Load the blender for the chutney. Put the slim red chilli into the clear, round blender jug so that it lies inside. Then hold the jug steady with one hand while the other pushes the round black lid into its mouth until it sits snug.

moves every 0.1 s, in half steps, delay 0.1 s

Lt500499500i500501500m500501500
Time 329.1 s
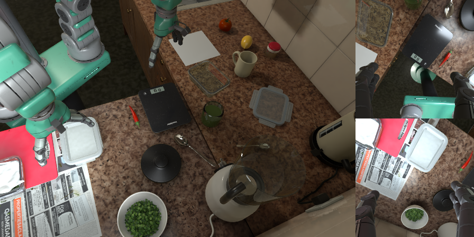C559 R438640311500600500558500581126t500425646i512574647m488574647e387564347 L500640398500600500442500419126t500575645i512426647m488426647e449564434

R506508509500502500500t500506500i500494500m500494500 Lt500494500i500506500m500506500
R515520524500506500500t500512500i500489500m500489500 Lt500488500i500512500m500512500
R526532544500512500500t500511500i500489500m500489500 Lt500489500i500511500m500511500
R538544561500516500500t500509499i500490499m500490499 Lt500491500i500511500m500511500
R542554571500518500500t500507500i500489500m500489500 Lt500493500i500511500m500511500
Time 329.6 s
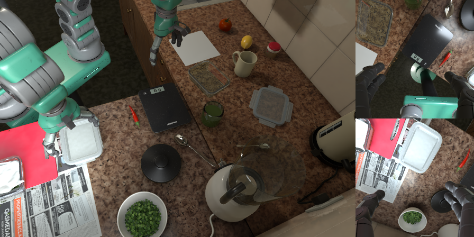C559 R442645318500600500563500577108t500437646i512562647m488562647e389565350 L500640398500600500442500419108t500563646i512438647m488438647e449564434

R543560575500518500500t500506500i500489500m500489500 Lt500494500i500511500m500511500
R547558577500520497500t500506500i500488500m500488500 Lt500494500i500511500m500511500
R546560578501520499500t500506500i500489500m500489500 Lt500494500i500511500m500511500
R547560580501520499500t500507500i500489500m500489500 Lt500493500i500504500m500504500
R546558578501520499500t500508500i500488500m500488500 Lt500492500i500504500m500504500
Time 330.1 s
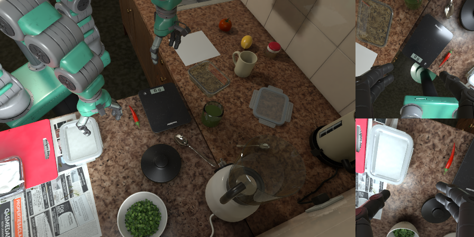C559 R453660336500600500575501566084t500446646i512547647m488547647e399570363 L500640398500600500442500419084t500554646i512453647m488453647e449564434

R546558578501522499500t500509500i500488500m500488500 Lt500491500i500503500m500503500
R547560577501522499500t500509500i500488500m500488500 Lt500499500i500504500m500504500
R544560574500520500500t500509500i500494500m500494500 Lt500491499i500511499m500511499
R542556571500520500500t500509500i500495500m500495500 Lt500499500i500501500m500501500
R535544558501516499500t500512500i500496500m500496500 Lt500499500i500500499m500500499
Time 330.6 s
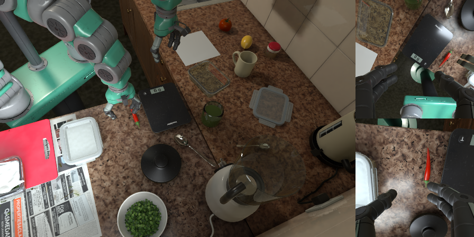C559 R466677359499600499587501549053t500460646i512530647m488530647e412580377 L500640398500600500442500419064t500543646i512462646m488462646e449564434

R525532543501512499500t500512500i500496500m500496500 Lt500501500i500495500m500495500
R514520526501508499500t500507499i500493499m500493499 Li500497500m500497500
Rt500502500i500499500m500499500
Rt500502500
hold
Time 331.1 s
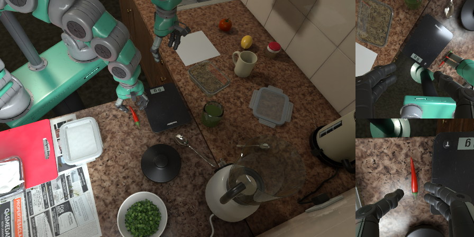C559 R471683367500600500591500541036t500471646i512525647m488525647e417585383 L500640398500600500442500419068t500543646i512458646m488458646e449564434

Rt500501500i500499500m500499500
R500512500t500505500i500495500m500495500
R499530501500498500500t500504499i500497499m500497499
R499546501t500507498i500495499m500495499
R500550500499498499500t500501500i500499500m500499500
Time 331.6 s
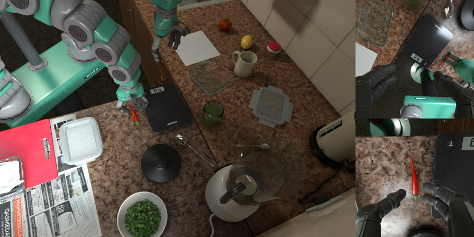C559 R471688367499600500591500542029t500476645i512522646m488522646e418586383 L500640398500600500442500419068t500543646i512458646m488458646e449564434

R500548500499496499500t500503500i500497500m500497500
R499542501t500498501i500501501m500501501
R499530501t500502500i500498500m500498500
Rt500499500i500501500m500501500
hold
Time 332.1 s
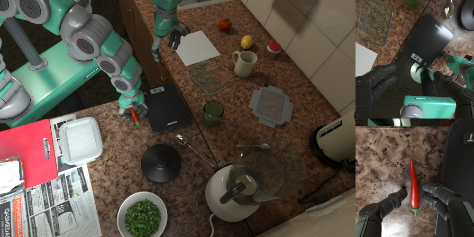C559 R471698367500600500590500543024t500479645i512520647m488520647e422592383 L500640398500600500442500419068t500543646i512458646m488458646e449564434

Rt500503500i500497500m500497500
R500500500i500495500m500495500
Rt500504500
Rt500504500i500495500m500495500
Rt500504500i500495500m500495500
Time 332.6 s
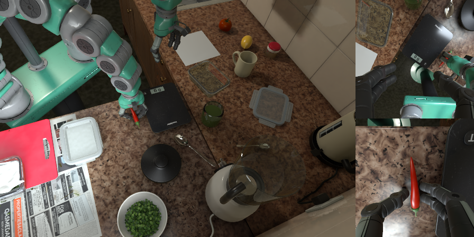C559 R471698367500600500590500543017t500482645i512516646m488516646e422592383 L500640398500600500442500419068t500543646i512458646m488458646e449564434

Rt500504500i500495500m500495500
Rt500499500i500495500m500498500
Rt500501499i500499499
Rt500505498i500498498m500497498
Rt500509497i500496498m500494498
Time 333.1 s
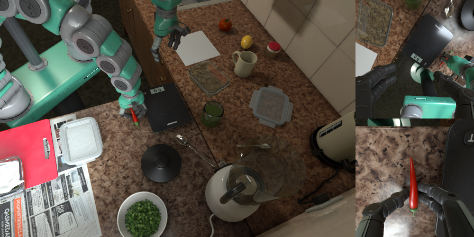C559 R471698367500600500590500543012t500483645i512512647m488513647e422592383 L500640398500600500442500419068t500543646i512458646m488458646e449564434

hold
Rt500506498
Ri500495498m500494498
hold
hold
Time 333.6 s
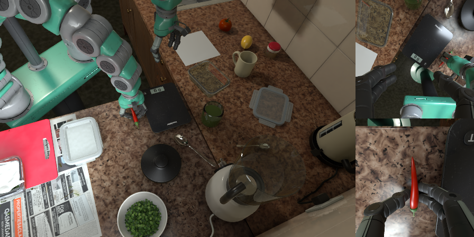C559 R471698367500600500590500543010t500486645i512512646m488513647e422592383 L500640398500600500442500419068t500543646i512458646m488458646e449564434

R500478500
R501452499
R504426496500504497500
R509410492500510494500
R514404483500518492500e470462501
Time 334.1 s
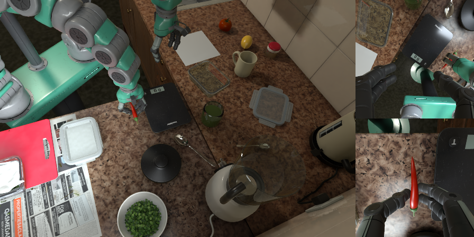C559 R471686366502600500591498542009t500486645i512512646m488513647e418587383 L500640398500600500442500419068t500543646i512458646m488458646e449564434

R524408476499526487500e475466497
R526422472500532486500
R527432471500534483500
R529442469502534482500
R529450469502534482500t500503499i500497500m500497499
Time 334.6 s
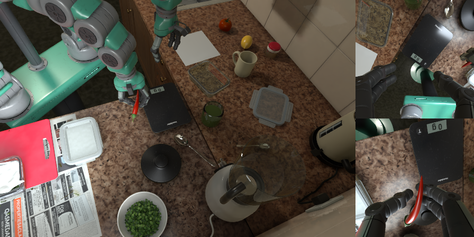C559 R478664360514599498598486516002t500490643i512509645m488509645e411578381 L500640398500600500442500419068t500543646i512458646m488458646e449564434

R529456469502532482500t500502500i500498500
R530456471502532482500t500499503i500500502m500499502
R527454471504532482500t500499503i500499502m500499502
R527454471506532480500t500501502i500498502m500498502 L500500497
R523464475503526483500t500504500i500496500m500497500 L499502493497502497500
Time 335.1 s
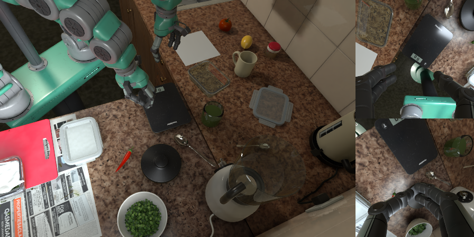C559 R486652352529595494594470486000t500490645i512507647m488507647e408574379 L500640398500600500442500419068t500543646i512458646m488458646e449564434

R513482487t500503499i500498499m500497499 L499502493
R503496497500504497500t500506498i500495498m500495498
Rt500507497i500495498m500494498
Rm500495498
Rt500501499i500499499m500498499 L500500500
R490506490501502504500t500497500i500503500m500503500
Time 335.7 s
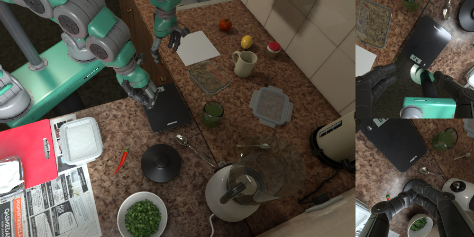C559 R488648349534594492591465477000t500495645i512503646m488503646e406573378 L500641397501600499441499419068t500543646i512458646m488458646e448564434

R479516476501506510500t500486501i500515501m500515501
R464528457504508516500t500482501i500522501m500520501
R451540444507510521500t500478500i500521500m500524500
R441546434508514526500i500516500
R440548430508516528500t500491500
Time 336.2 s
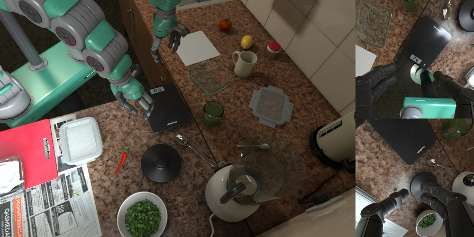C559 R481654341523597493593476471028t500477646i512522647m488521647e408574371 L500641397501600498441499419068t500543646i512458646m488458646e448564434

R441556431508516526500m500504500
R448568439508514523500
R462580456507510518500
R478586474504506510500
R490574490501502504500
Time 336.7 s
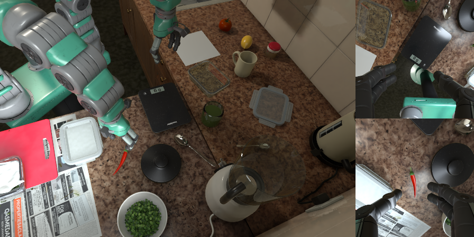C559 R466671325502600500591498458045t500468646i512531647m488531647e413581356 L500641397501600498441499419068t500543646i512458646m488458646e448564434

R497554497
R500530500
R500512500
hold
hold
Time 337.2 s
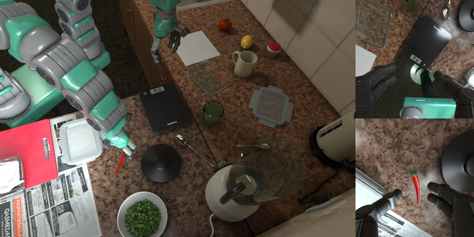C559 R465683323500600500590500457045t500468646i512531647m488531647e416587354 L500641397501600498441499419068t500543646i512458646m488458646e448564434

R501518499500492500500t500501500i500499500m500499500
R503540500500486500500t500505500i500495500m500495500
R503550500500482500500
R501552499500482500500t500505500i500495500m500495500
R501548499499482499500t500505500i500495500m500495500
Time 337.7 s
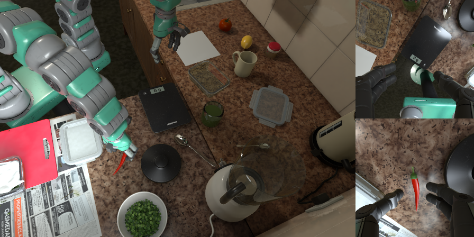C559 R465690323500600500594500465038t500472646i512527647m488527647e419590353 L500641397501600498441499419068t500543646i512458646m488458646e448564434

R501540499499484499500t500504500i500495500m500495500
R500522500t500504499i500498499m500498499
R500508500500498500500t500501500i500498500m500498500
Rt500502500
Rt500505499i500496500m500496500
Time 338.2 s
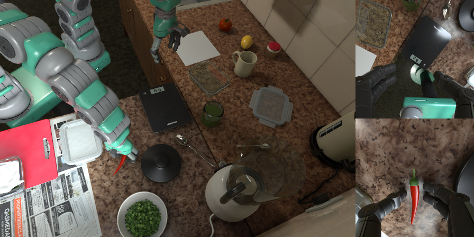C559 R465699323500600500597500475027t500477645i512522646m488522646e421594352 L500641397501600498441499419068t500543646i512458646m488458646e448564434

Rt500508498i500494499m500494499
Rt500507498
Rt500499501i500499500m500499500
Rt500501502i500497501m500497501
hold
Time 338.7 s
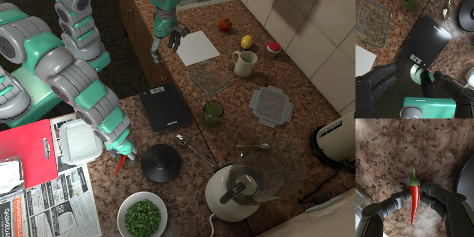C559 R465699323500600500597500475015t500484644i512517646m488517646e421594352 L500641397501600498441499419068t500543646i512458646m488458646e448564434

Rt500504501i500496501m500496501
Rt500505500i500495500m500495500
R500488500t500501500i500497500m500495500 L499502493497502497500
R500468500t500503499i500498499m500498499 L497506480492506494500
R503442500t500506497i500496498m500497498 L496510465486510489500
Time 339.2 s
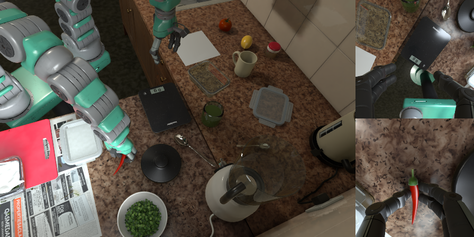C559 R465697323500600500597500475011t500485646i512514647m488513647e421593352 L500641395503600497440499420068t500543646i512458646m488458646e448564434

R504420499500504497500t500510496i500494498m500495498 L496516450482512484500
R513404496497510491500i500494498m500495498 L496520442476514481500
R523398492494518489500 L496522436473516478500
R528404492494522486500 L494524433473516476500
R534412489495526480500 L495522432473516476500
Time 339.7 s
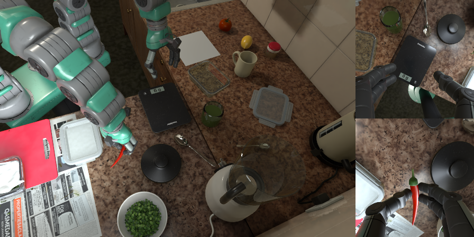C559 R469673322506600497594493466009t500487646i512513647m488513646e414583354 L499645380516596477430495429068t500543646i512458646m488458646e442564436

R538422488495528477500 L494524433473516476500
R537434486496530476500 L495524432472514474500
R537440486496530476500 L494526431472514474500
R538440488497528475500 L494526431473514473500
R538440488497528475500 L497524431473512473500
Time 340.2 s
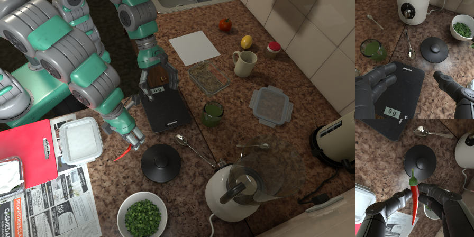C559 R479654318525596488578473444009t500487646i512513647m488513646e408576358 L498651361532582453420497440068t500543646i512458646m488458646e437568437

R537440489500528475500 L495526429473510473500
R537438489502528473500 L495524429473510473500
R538438488502526473500 L494528431475510471500
R538440488502526473500 L495526429473510470500
R537442489503526472500 L495530429473508470500
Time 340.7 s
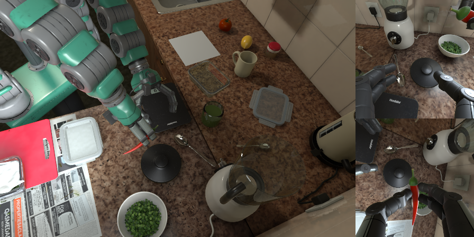C559 R490637315543588481553458427009t500487646i512513647m488513646e405572360 L498657342545559433415505448068t500543646i512458646m488458646e438577432

R535440488506524472500 L494536428475506469500
R537440486506524472500 L492552429476506470500e509572418
R537440486507524470500 L494568439478504474500
R537440489507522470500 L496584453483504480500
R538440491509520469500 L499580473490502487500
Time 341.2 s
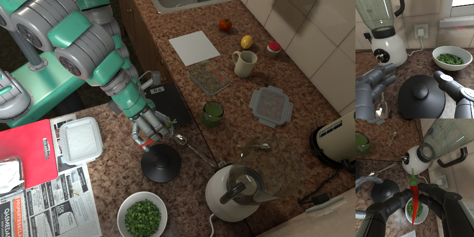C559 R499622311557578474526453416009t500487646i512513647m488513646e404570360 L497667325552535422415515450068t500543646i512458646m488458646e442594414

R540440489509520469500 L499568490
R537442486509520469500 L497540497497500497500
R537442486512518469500 L499520499
R540442486512518469500 L500506500
R543446486513516468500
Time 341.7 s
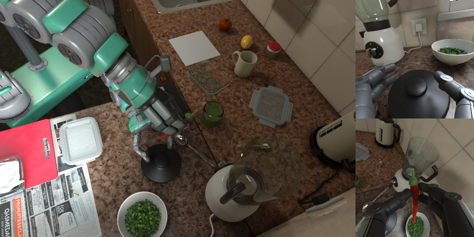C559 R511604308573561468494460409009t500487646i512513647m488513646e405570360 L497681322553527420415518450068t500543646i512458646m488458646e446606405

R550450485513516468500
R555454479513514468500
R562460478515512466500
R570464474513512465500
R580472470513510465500
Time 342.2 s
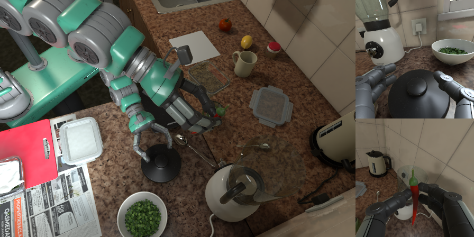C559 R524592303582545465474475407009t500487646i512513647m488513646e411574355 L497681322553527420415518450068t500543646i512458646m488458646e446606405

R589486466513508468500
R591492467510506470500e573562451
R588502470509504475500e575562463
R581510474507504479500e574564473
R563510475504504482500e564564480
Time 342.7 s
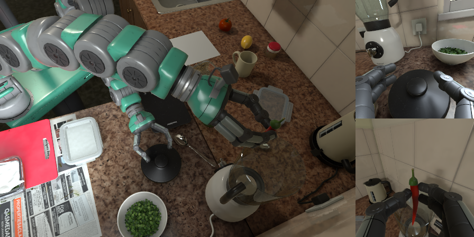C559 R549587294589525463462496407009t500487646i512513647m488513646e428589342 L497681322553527420415518450068t500543646i512458646m488458646e446606405

R543508483502502487500e547554485
R521506490 L500500500
hold
hold
hold
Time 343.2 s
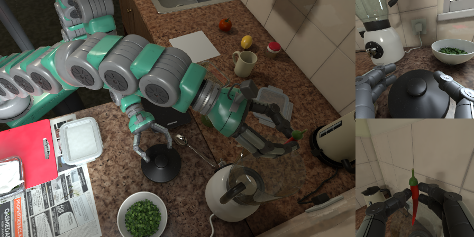C559 R556588291590519462461500408009t500487646i512513647m488513646e439601338 L497681322553527420415518450068t500543646i512458646m488458646e446606405

R507520496 L504512493
R514538495501500501500 L509526489t500497500i500503500m500503500
R520550492501500504500 L510538487i500502500m500502500e513530473
R521550493 L509542489t500488498i500509499m500509499
R523552492501500504500 L504540493t500498500i500502500m500502500
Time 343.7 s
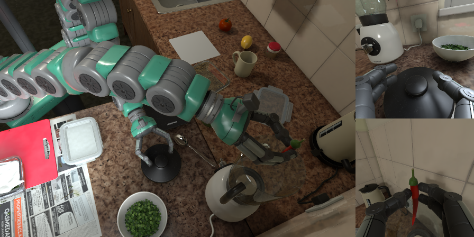C559 R559596290590521462461500408009t500487646i512513647m488513646e441604337 L498687319553527420415518450063t500541646i512460646m488460646e448610402

R521552493 L500530497t500490499i500508500m500508500
R518548493503500503500 L500516500t500499501i500502501m500502501
R514540492t500506498i500495499m500496499 Lt500496500i500507500m500507500
R509522494t500502499i500498499m500499499 L500500500t500496500
Rt500499500i500501500m500501500 Lt500495500i500505500m500505500
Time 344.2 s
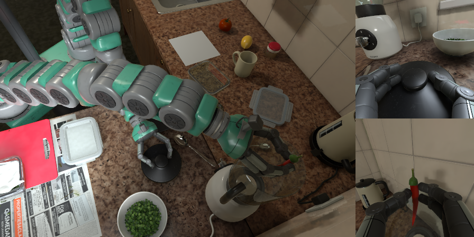C559 R564608288590524462461501408009t500486646i512513647m488513647e445612335 L499692319553527420415518450048t500533645i512468647m488468647e450615398

R500500500t500499500i500502500m500501500 Lt500501500i500505500m500499500
Rt500498500i500502500m500502500 Lt500494499i500504499m500506499
Rt500498500i500503500m500503500 Lt500484495i500510497m500514496
Rt500494500i500505500m500506500 Lt500474491i500516495m500521494
Rt500493500i500506500m500507500 Li500515496m500523494
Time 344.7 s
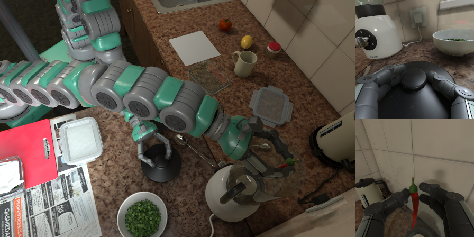C559 R564609288590524462461501408015t500483646i512516647m488516646e446612335 L499692319553527420415518450039t500529645i512478645m488467647e450615398

Lt500477493i500511497m500527493
Lt500480494m500530492
Lt500483495i500501500m500527494
Lt500486496i500498502m500525495
Lt500489497i500495502m500522495
Lt500491498i500494502m500521496
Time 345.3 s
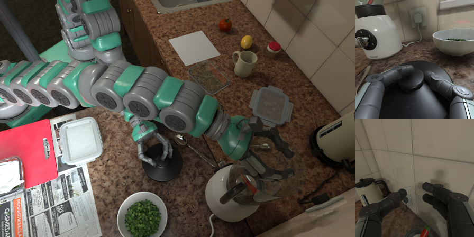C559 R564609288590524462461501408028t500477646i512522647m488522647e446612335 L499692319553527420415518450030t500525644i512490642m488464647e450615398

Lt500493498i500494501m500519496
Lt500493498i500495501m500518496
Lt500493498
R496498501 L500496500t500490498i500499501m500521496
R483488508e474468505 L500480500t500488497i500502500m500522495
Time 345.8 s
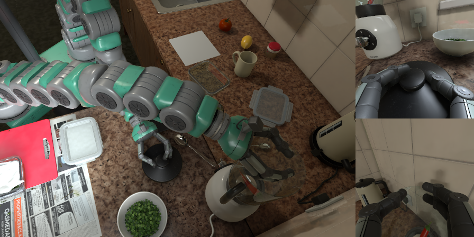C559 R564609288590524462461501408028t500477646i512522647m488522647e446612335 L499692319553527420415518450036t500527645i512483644m488466647e450615398

R464478515t500498500i500502500m500502500e456442515 L500462500t500486496i500503499
R450478524t500497500i500503500m500503500e442430526 L503452500t500486496m500520495
R442480526e437428539 L503448500t500487496i500501500m500518496
R442488523500500503500e442432543 L503448503t500489497i500499501m500517497
R436492526 L507436504500498500500i500498501
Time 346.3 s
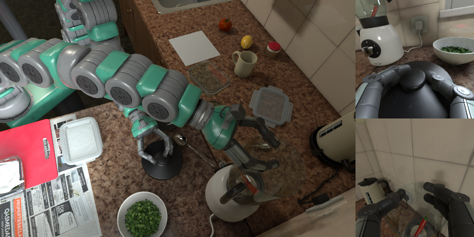C559 R555604292590523462461500408032t500474646i512524647m488524647e434598341 L499683319553527420415518450035t500527645i512485643m488467647e448608402

R430494529 L513426504t500490497
R423498527 L516424504500496500500m500518496
R416510520501502501500 L524414507500496500500i500499500
R411530509501504504500 L530404510500494500500e481444535
R424552485503506506500 L532400513500494500500m500519496e480446534
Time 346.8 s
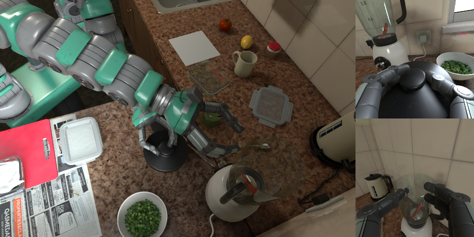C559 R535604299589524462461500408033t500474646i512525647m488525647e415581352 L503663320555528421416518448036t500527645i512483644m488466647e444596410

R445570458503510509500 L535402513500494500500t500489497e483448531
R467582440503510509500 L535396513500494500500t500488497i500501500m500520495e484450530
R488578436504510507500 L535396513500494500500e484452527
R520568438503508506500 L535398513500494500500
R546552447 L534400512500494500500
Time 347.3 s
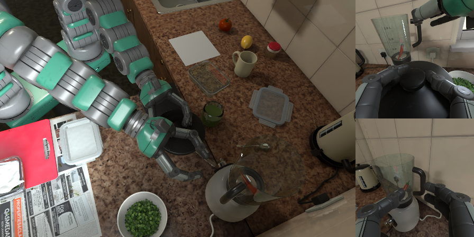C559 R522622288585529456454500411033t500474646i512525647m488525647e408583346 L512636324559528424419518444035t500527645i512483644m488466647e440582419

R556536460 L537402509500494500500t500489497m500518496
R553522468 L544400502499494499500
R546514475 L551408489
R537510481t500504500i500496500m500497500 L560420475500496500500
R521506490500500500500t500510500i500491500m500492500 L568436458500496500500
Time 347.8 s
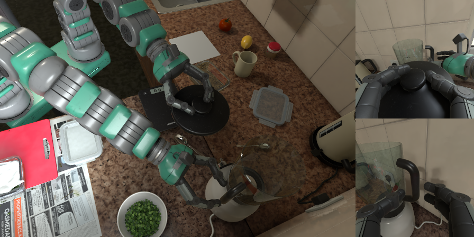C559 R533631278584531455453500412033t500474646i512525647m488525647e423594339 L522612325563528427422518440035t500528645i512484644m488466647e440573422

Rt500513500i500487500m500488500 L571452444499496499500
Rt500503499i500498499m500498500 L576474432
Rt500506497i500495497m500496498 L573488426
Rt500513493i500489495m500491496 L567502429t500490498i500499500
Rt500522489i500482493m500484493 L559504434
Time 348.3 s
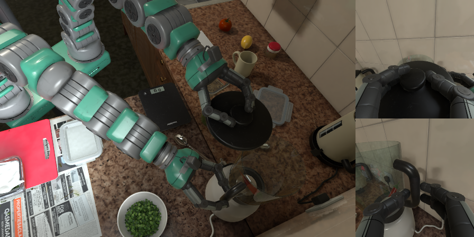C559 R537632276584531455453500412016t500484645i512517646m488517646e425596338 L543598309564529429423518438035t500528645i512484644m488466647e455579405

Ri500482493m500484494 L550506440
Rt500521490i500481493m500484494 L543504450
L540504455e547560451
Ri500481492 L534506464
L524502471
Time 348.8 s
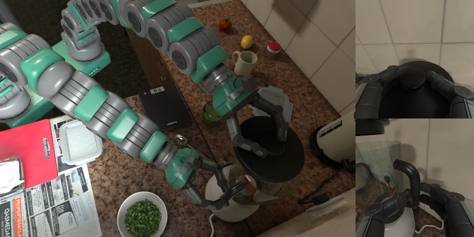C559 R537632276584531455453500412011t500487644i512516646m488515645e425596338 L556600294564528429423518438036t500528646i512483644m488467647e471596390

L517500480
hold
R500500500 L501498499
L500502500
hold
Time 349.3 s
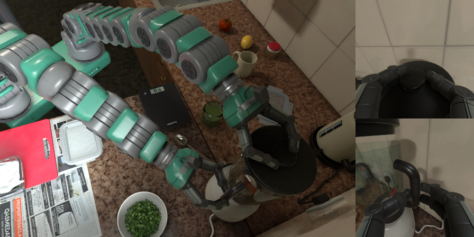C559 R537632276584531455453500412011t500487644i512516646m488515645e425596338 L560600290564528429424518438036t500528646i512483644m488467647e477606384

hold
L500508500
L500516500
L499518501
L497520500t500493498m500513497
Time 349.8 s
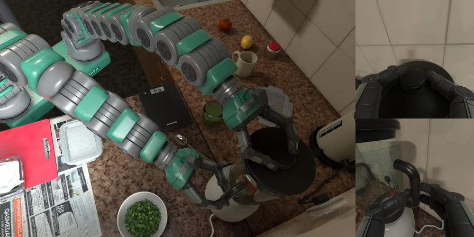C559 R537632276584531455453500412011t500487644i512516646m488515645e425596338 L560602290565527429424518438036t500528646i512483644m488467647e476605384

L497514500t500498499m500505499
L500522500t500501500m500499500
L501520501499500501500t500501500i500498500
L503526500497498503500t500502500i500497500m500498500
L506526500499498504500t500503500i500497500m500498500
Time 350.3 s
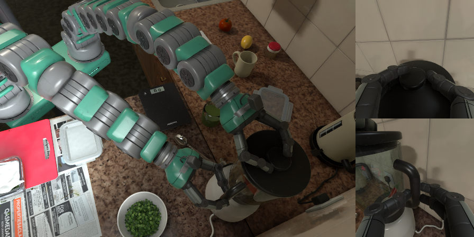C559 R537632276584531455453500412011t500487644i512516646m488515645e425596338 L559606290565526428424517438038t500529645i512483644m488465647e474602386

L504522501500500506500t500507500i500492501m500495500
Lt500510501i500486502m500492500
L504514501t500511501i500486502m500491500
L500500503t500511500m500490499
L494480503i500496500
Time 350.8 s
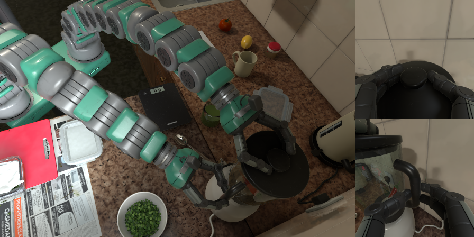C559 R537632276584531455453500412011t500487644i512516646m488515645e425596338 L560607290564526428424514437049t500532645i512469646m488462647e474602387

L486456508t500514499i500493500m500491499
L481442518t500508500i500491500m500495500
L480448520t500503500m500499500
L484462518t500498501m500503501
L491480511m500505500
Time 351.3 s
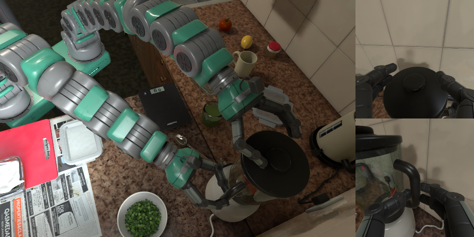C559 R537632276584531455453500412011t500487644i512516646m488515645e425596338 L556597293564527428424514437074t500547645i512459647m488452646e472597389

Lm500504500
hold
hold
L504512496t500498500i500503500m500503500
L509524492t500495500i500505500m500505500
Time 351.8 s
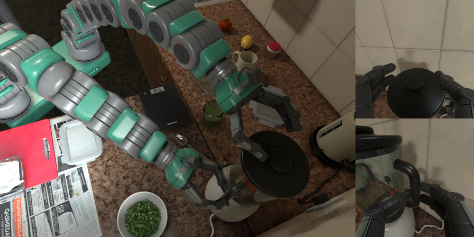C559 R537632276584531455453500412011t500487644i512516646m488515645e425596338 L555595295564527428424514437070t500544646i512457646m488456646e471595390

L511536489m500505500
Rt500519490i500480491m500484493 L513540490t500493499i500505500m500505500
L510538493t500499500i500501500m500502500
L507532496
L503526497
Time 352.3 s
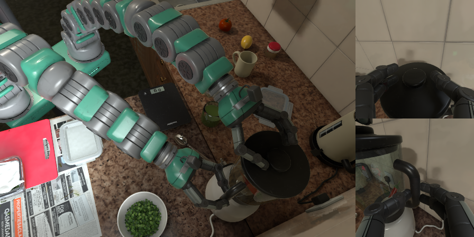C559 R537632276584531455453500412011t500487644i512515646m488515645e425596338 L558604292564527428424514437059t500538645i512463646m488462646e472599388

L501522499501500499500
L500518500
L500522500
hold
hold
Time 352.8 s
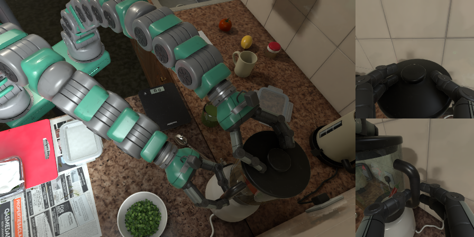C559 R537632276584531455453500412011t500487644i512515646m488514645e425596338 L558607292565526428424514437059t500538646i512462646m488462646e472599389

hold
L501516499
L500500500t500502500m500501501
L497480503t500505500i500497500m500498501
L490456513t500508499i500495500m500495500
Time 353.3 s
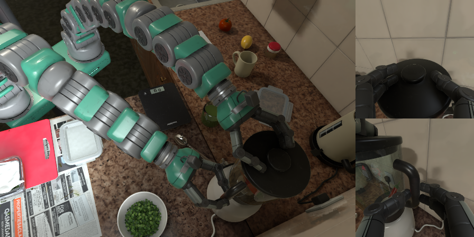C559 R537632276584531455453500412011t500486644i512515646m488514645e425596338 L558606292564527428424514437060t500539646i512462646m488462647e472599389

L483444520t500505500
L483450520t500502500
L487464515m500499500
L491478508
L496490504
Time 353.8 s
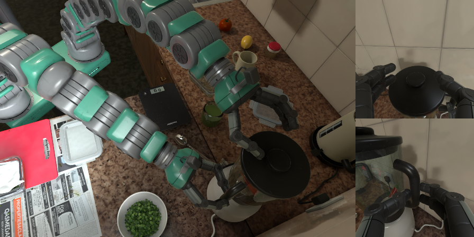C559 R537632276584531455453500412011t500486644i512515646m488514645e425596338 L555595296564527428424515437070t500544645i512458646m488457647e469593392

R500500500
hold
L501502499t500497500i500503500m500503500
L506512494499500501500i500502500m500502500
L511522489t500488499i500509499m500509499
L517532483499500501500t500497500i500503500m500504500
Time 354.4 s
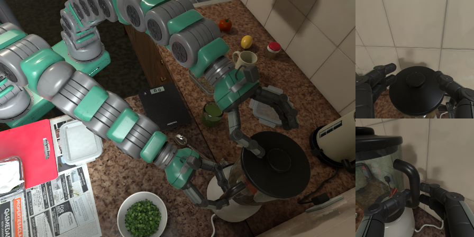C559 R537632276584531455453500412011t500486644i512515646m488514645e425596338 L555596296564527428424514437067t500543645i512459646m488458647e469593392

L517540480499498501500t500490499i500508499m500508499
L514542483t500503500i500499500m500499500
L511536489499500501500
L507526496
L501522499i500498501
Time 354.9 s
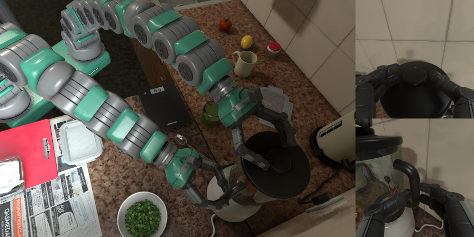C559 R537632276584531455453500412011t500486644i512515646m488514645e425596338 L559605292564527429424513436056t500537645i512464646m488464646e473599388

L499518501
L500522500
Lm500500501
Lt500500501
L503520500m500501501
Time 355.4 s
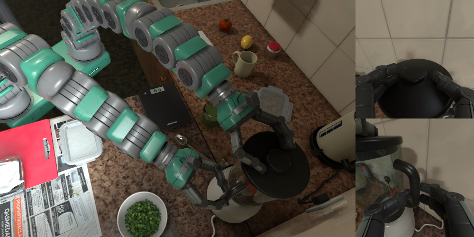C559 R537632276584531455453500412011t500486644i512515646m488514645e425596338 L558607292564526428424513437060t500539645i512462647m488461646e472599389

L503518500
L501502501m500501500
L499482504t500504500i500497500m500499500
L491456511t500507500i500495500m500495500
L484442518t500505500
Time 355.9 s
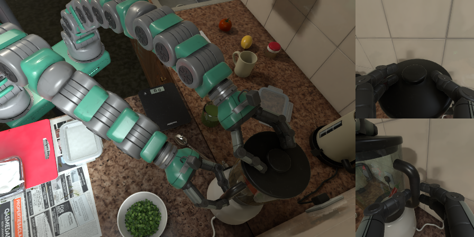C559 R537632276584531455453500412011t500486644i512515646m488514645e425596338 L558606292564527428424513436061t500539646i512461647m488461647e472599389

L483448520
L486464517
L491482511
hold
Rt500520490i500480491m500486494
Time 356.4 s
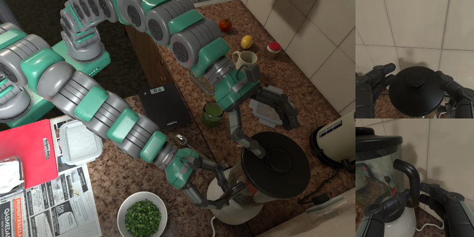C559 R537632276584531455453500412011t500486644i512515646m488514645e425596338 L555595296564527428424512436070t500544646i512457647m488457647e469593392

hold
Rt500515493i500485493m500489496 L497500503t500503500i500497500m500497500
Rt500505498i500495498m500496499 L486498517t500509500i500491500m500492500
Rt500499500i500501500m500501500 L470496532t500509500i500490500m500491500
Rt500499500i500501500m500501500 L456496549
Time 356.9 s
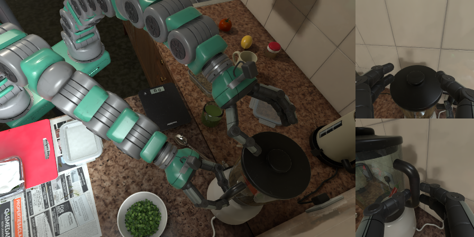C559 R537632276584531455453500412013t500485644i512516646m488515645e425596338 L553594299564527428424512436080t500550646i512452647m488452647e468590394

Rt500499500i500502500m500502500 L448500559
R493496504t500498500i500502500m500502500 L443498564
R482492510t500494500i500505500m500506500 L438496569
R466486519t500490500i500507500m500508500 L444496563
R445480529t500492501i500507501m500507501 L457496548
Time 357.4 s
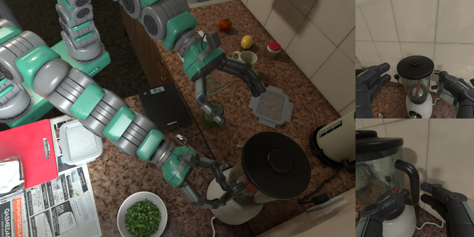C559 R534631278584531455453500412022t500480645i512520646m488519646e423595339 L538594316564526428424512436089t500553646i512447647m488448647e452575410

R430474537i500504500 L474498528
R425472540t500492501i500507500m500508501
R432474536t500488500i500512500m500512500 L499498501
R447484526t500484500i500516500m500517500
R467484515t500487500i500513500
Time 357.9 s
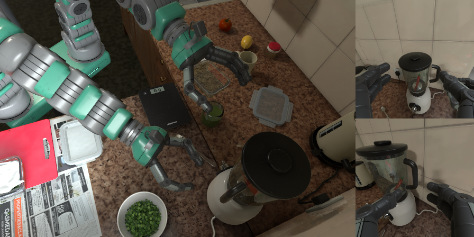C559 R517625287584530455453500412049t500466646i512532647m488532647e407583345 L533593321564527428424512437089t500553646i512447647m488448647e446571417

R486496506 L500500500
Rt500497500
hold
hold
R500500500
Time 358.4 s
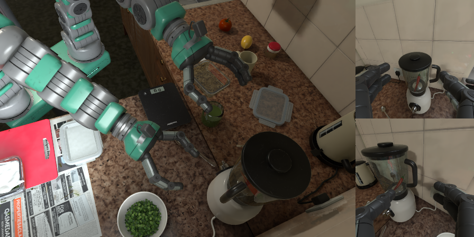C559 R514624289584531455453500412069t500456646i512542647m488542646e403581347 L533593321564527428424512436089t500553646i512447647m488448647e446571417

hold
hold
hold
hold
hold
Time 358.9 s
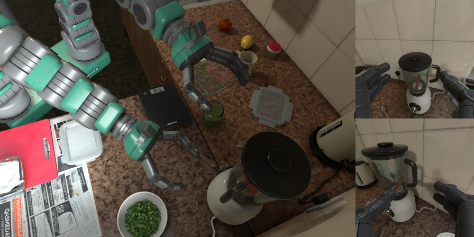C559 R514624289584531455453500412069t500456646i512542647m488542646e403581347 L533593321564527428424512436089t500554646i512447647m488448647e446571417

done
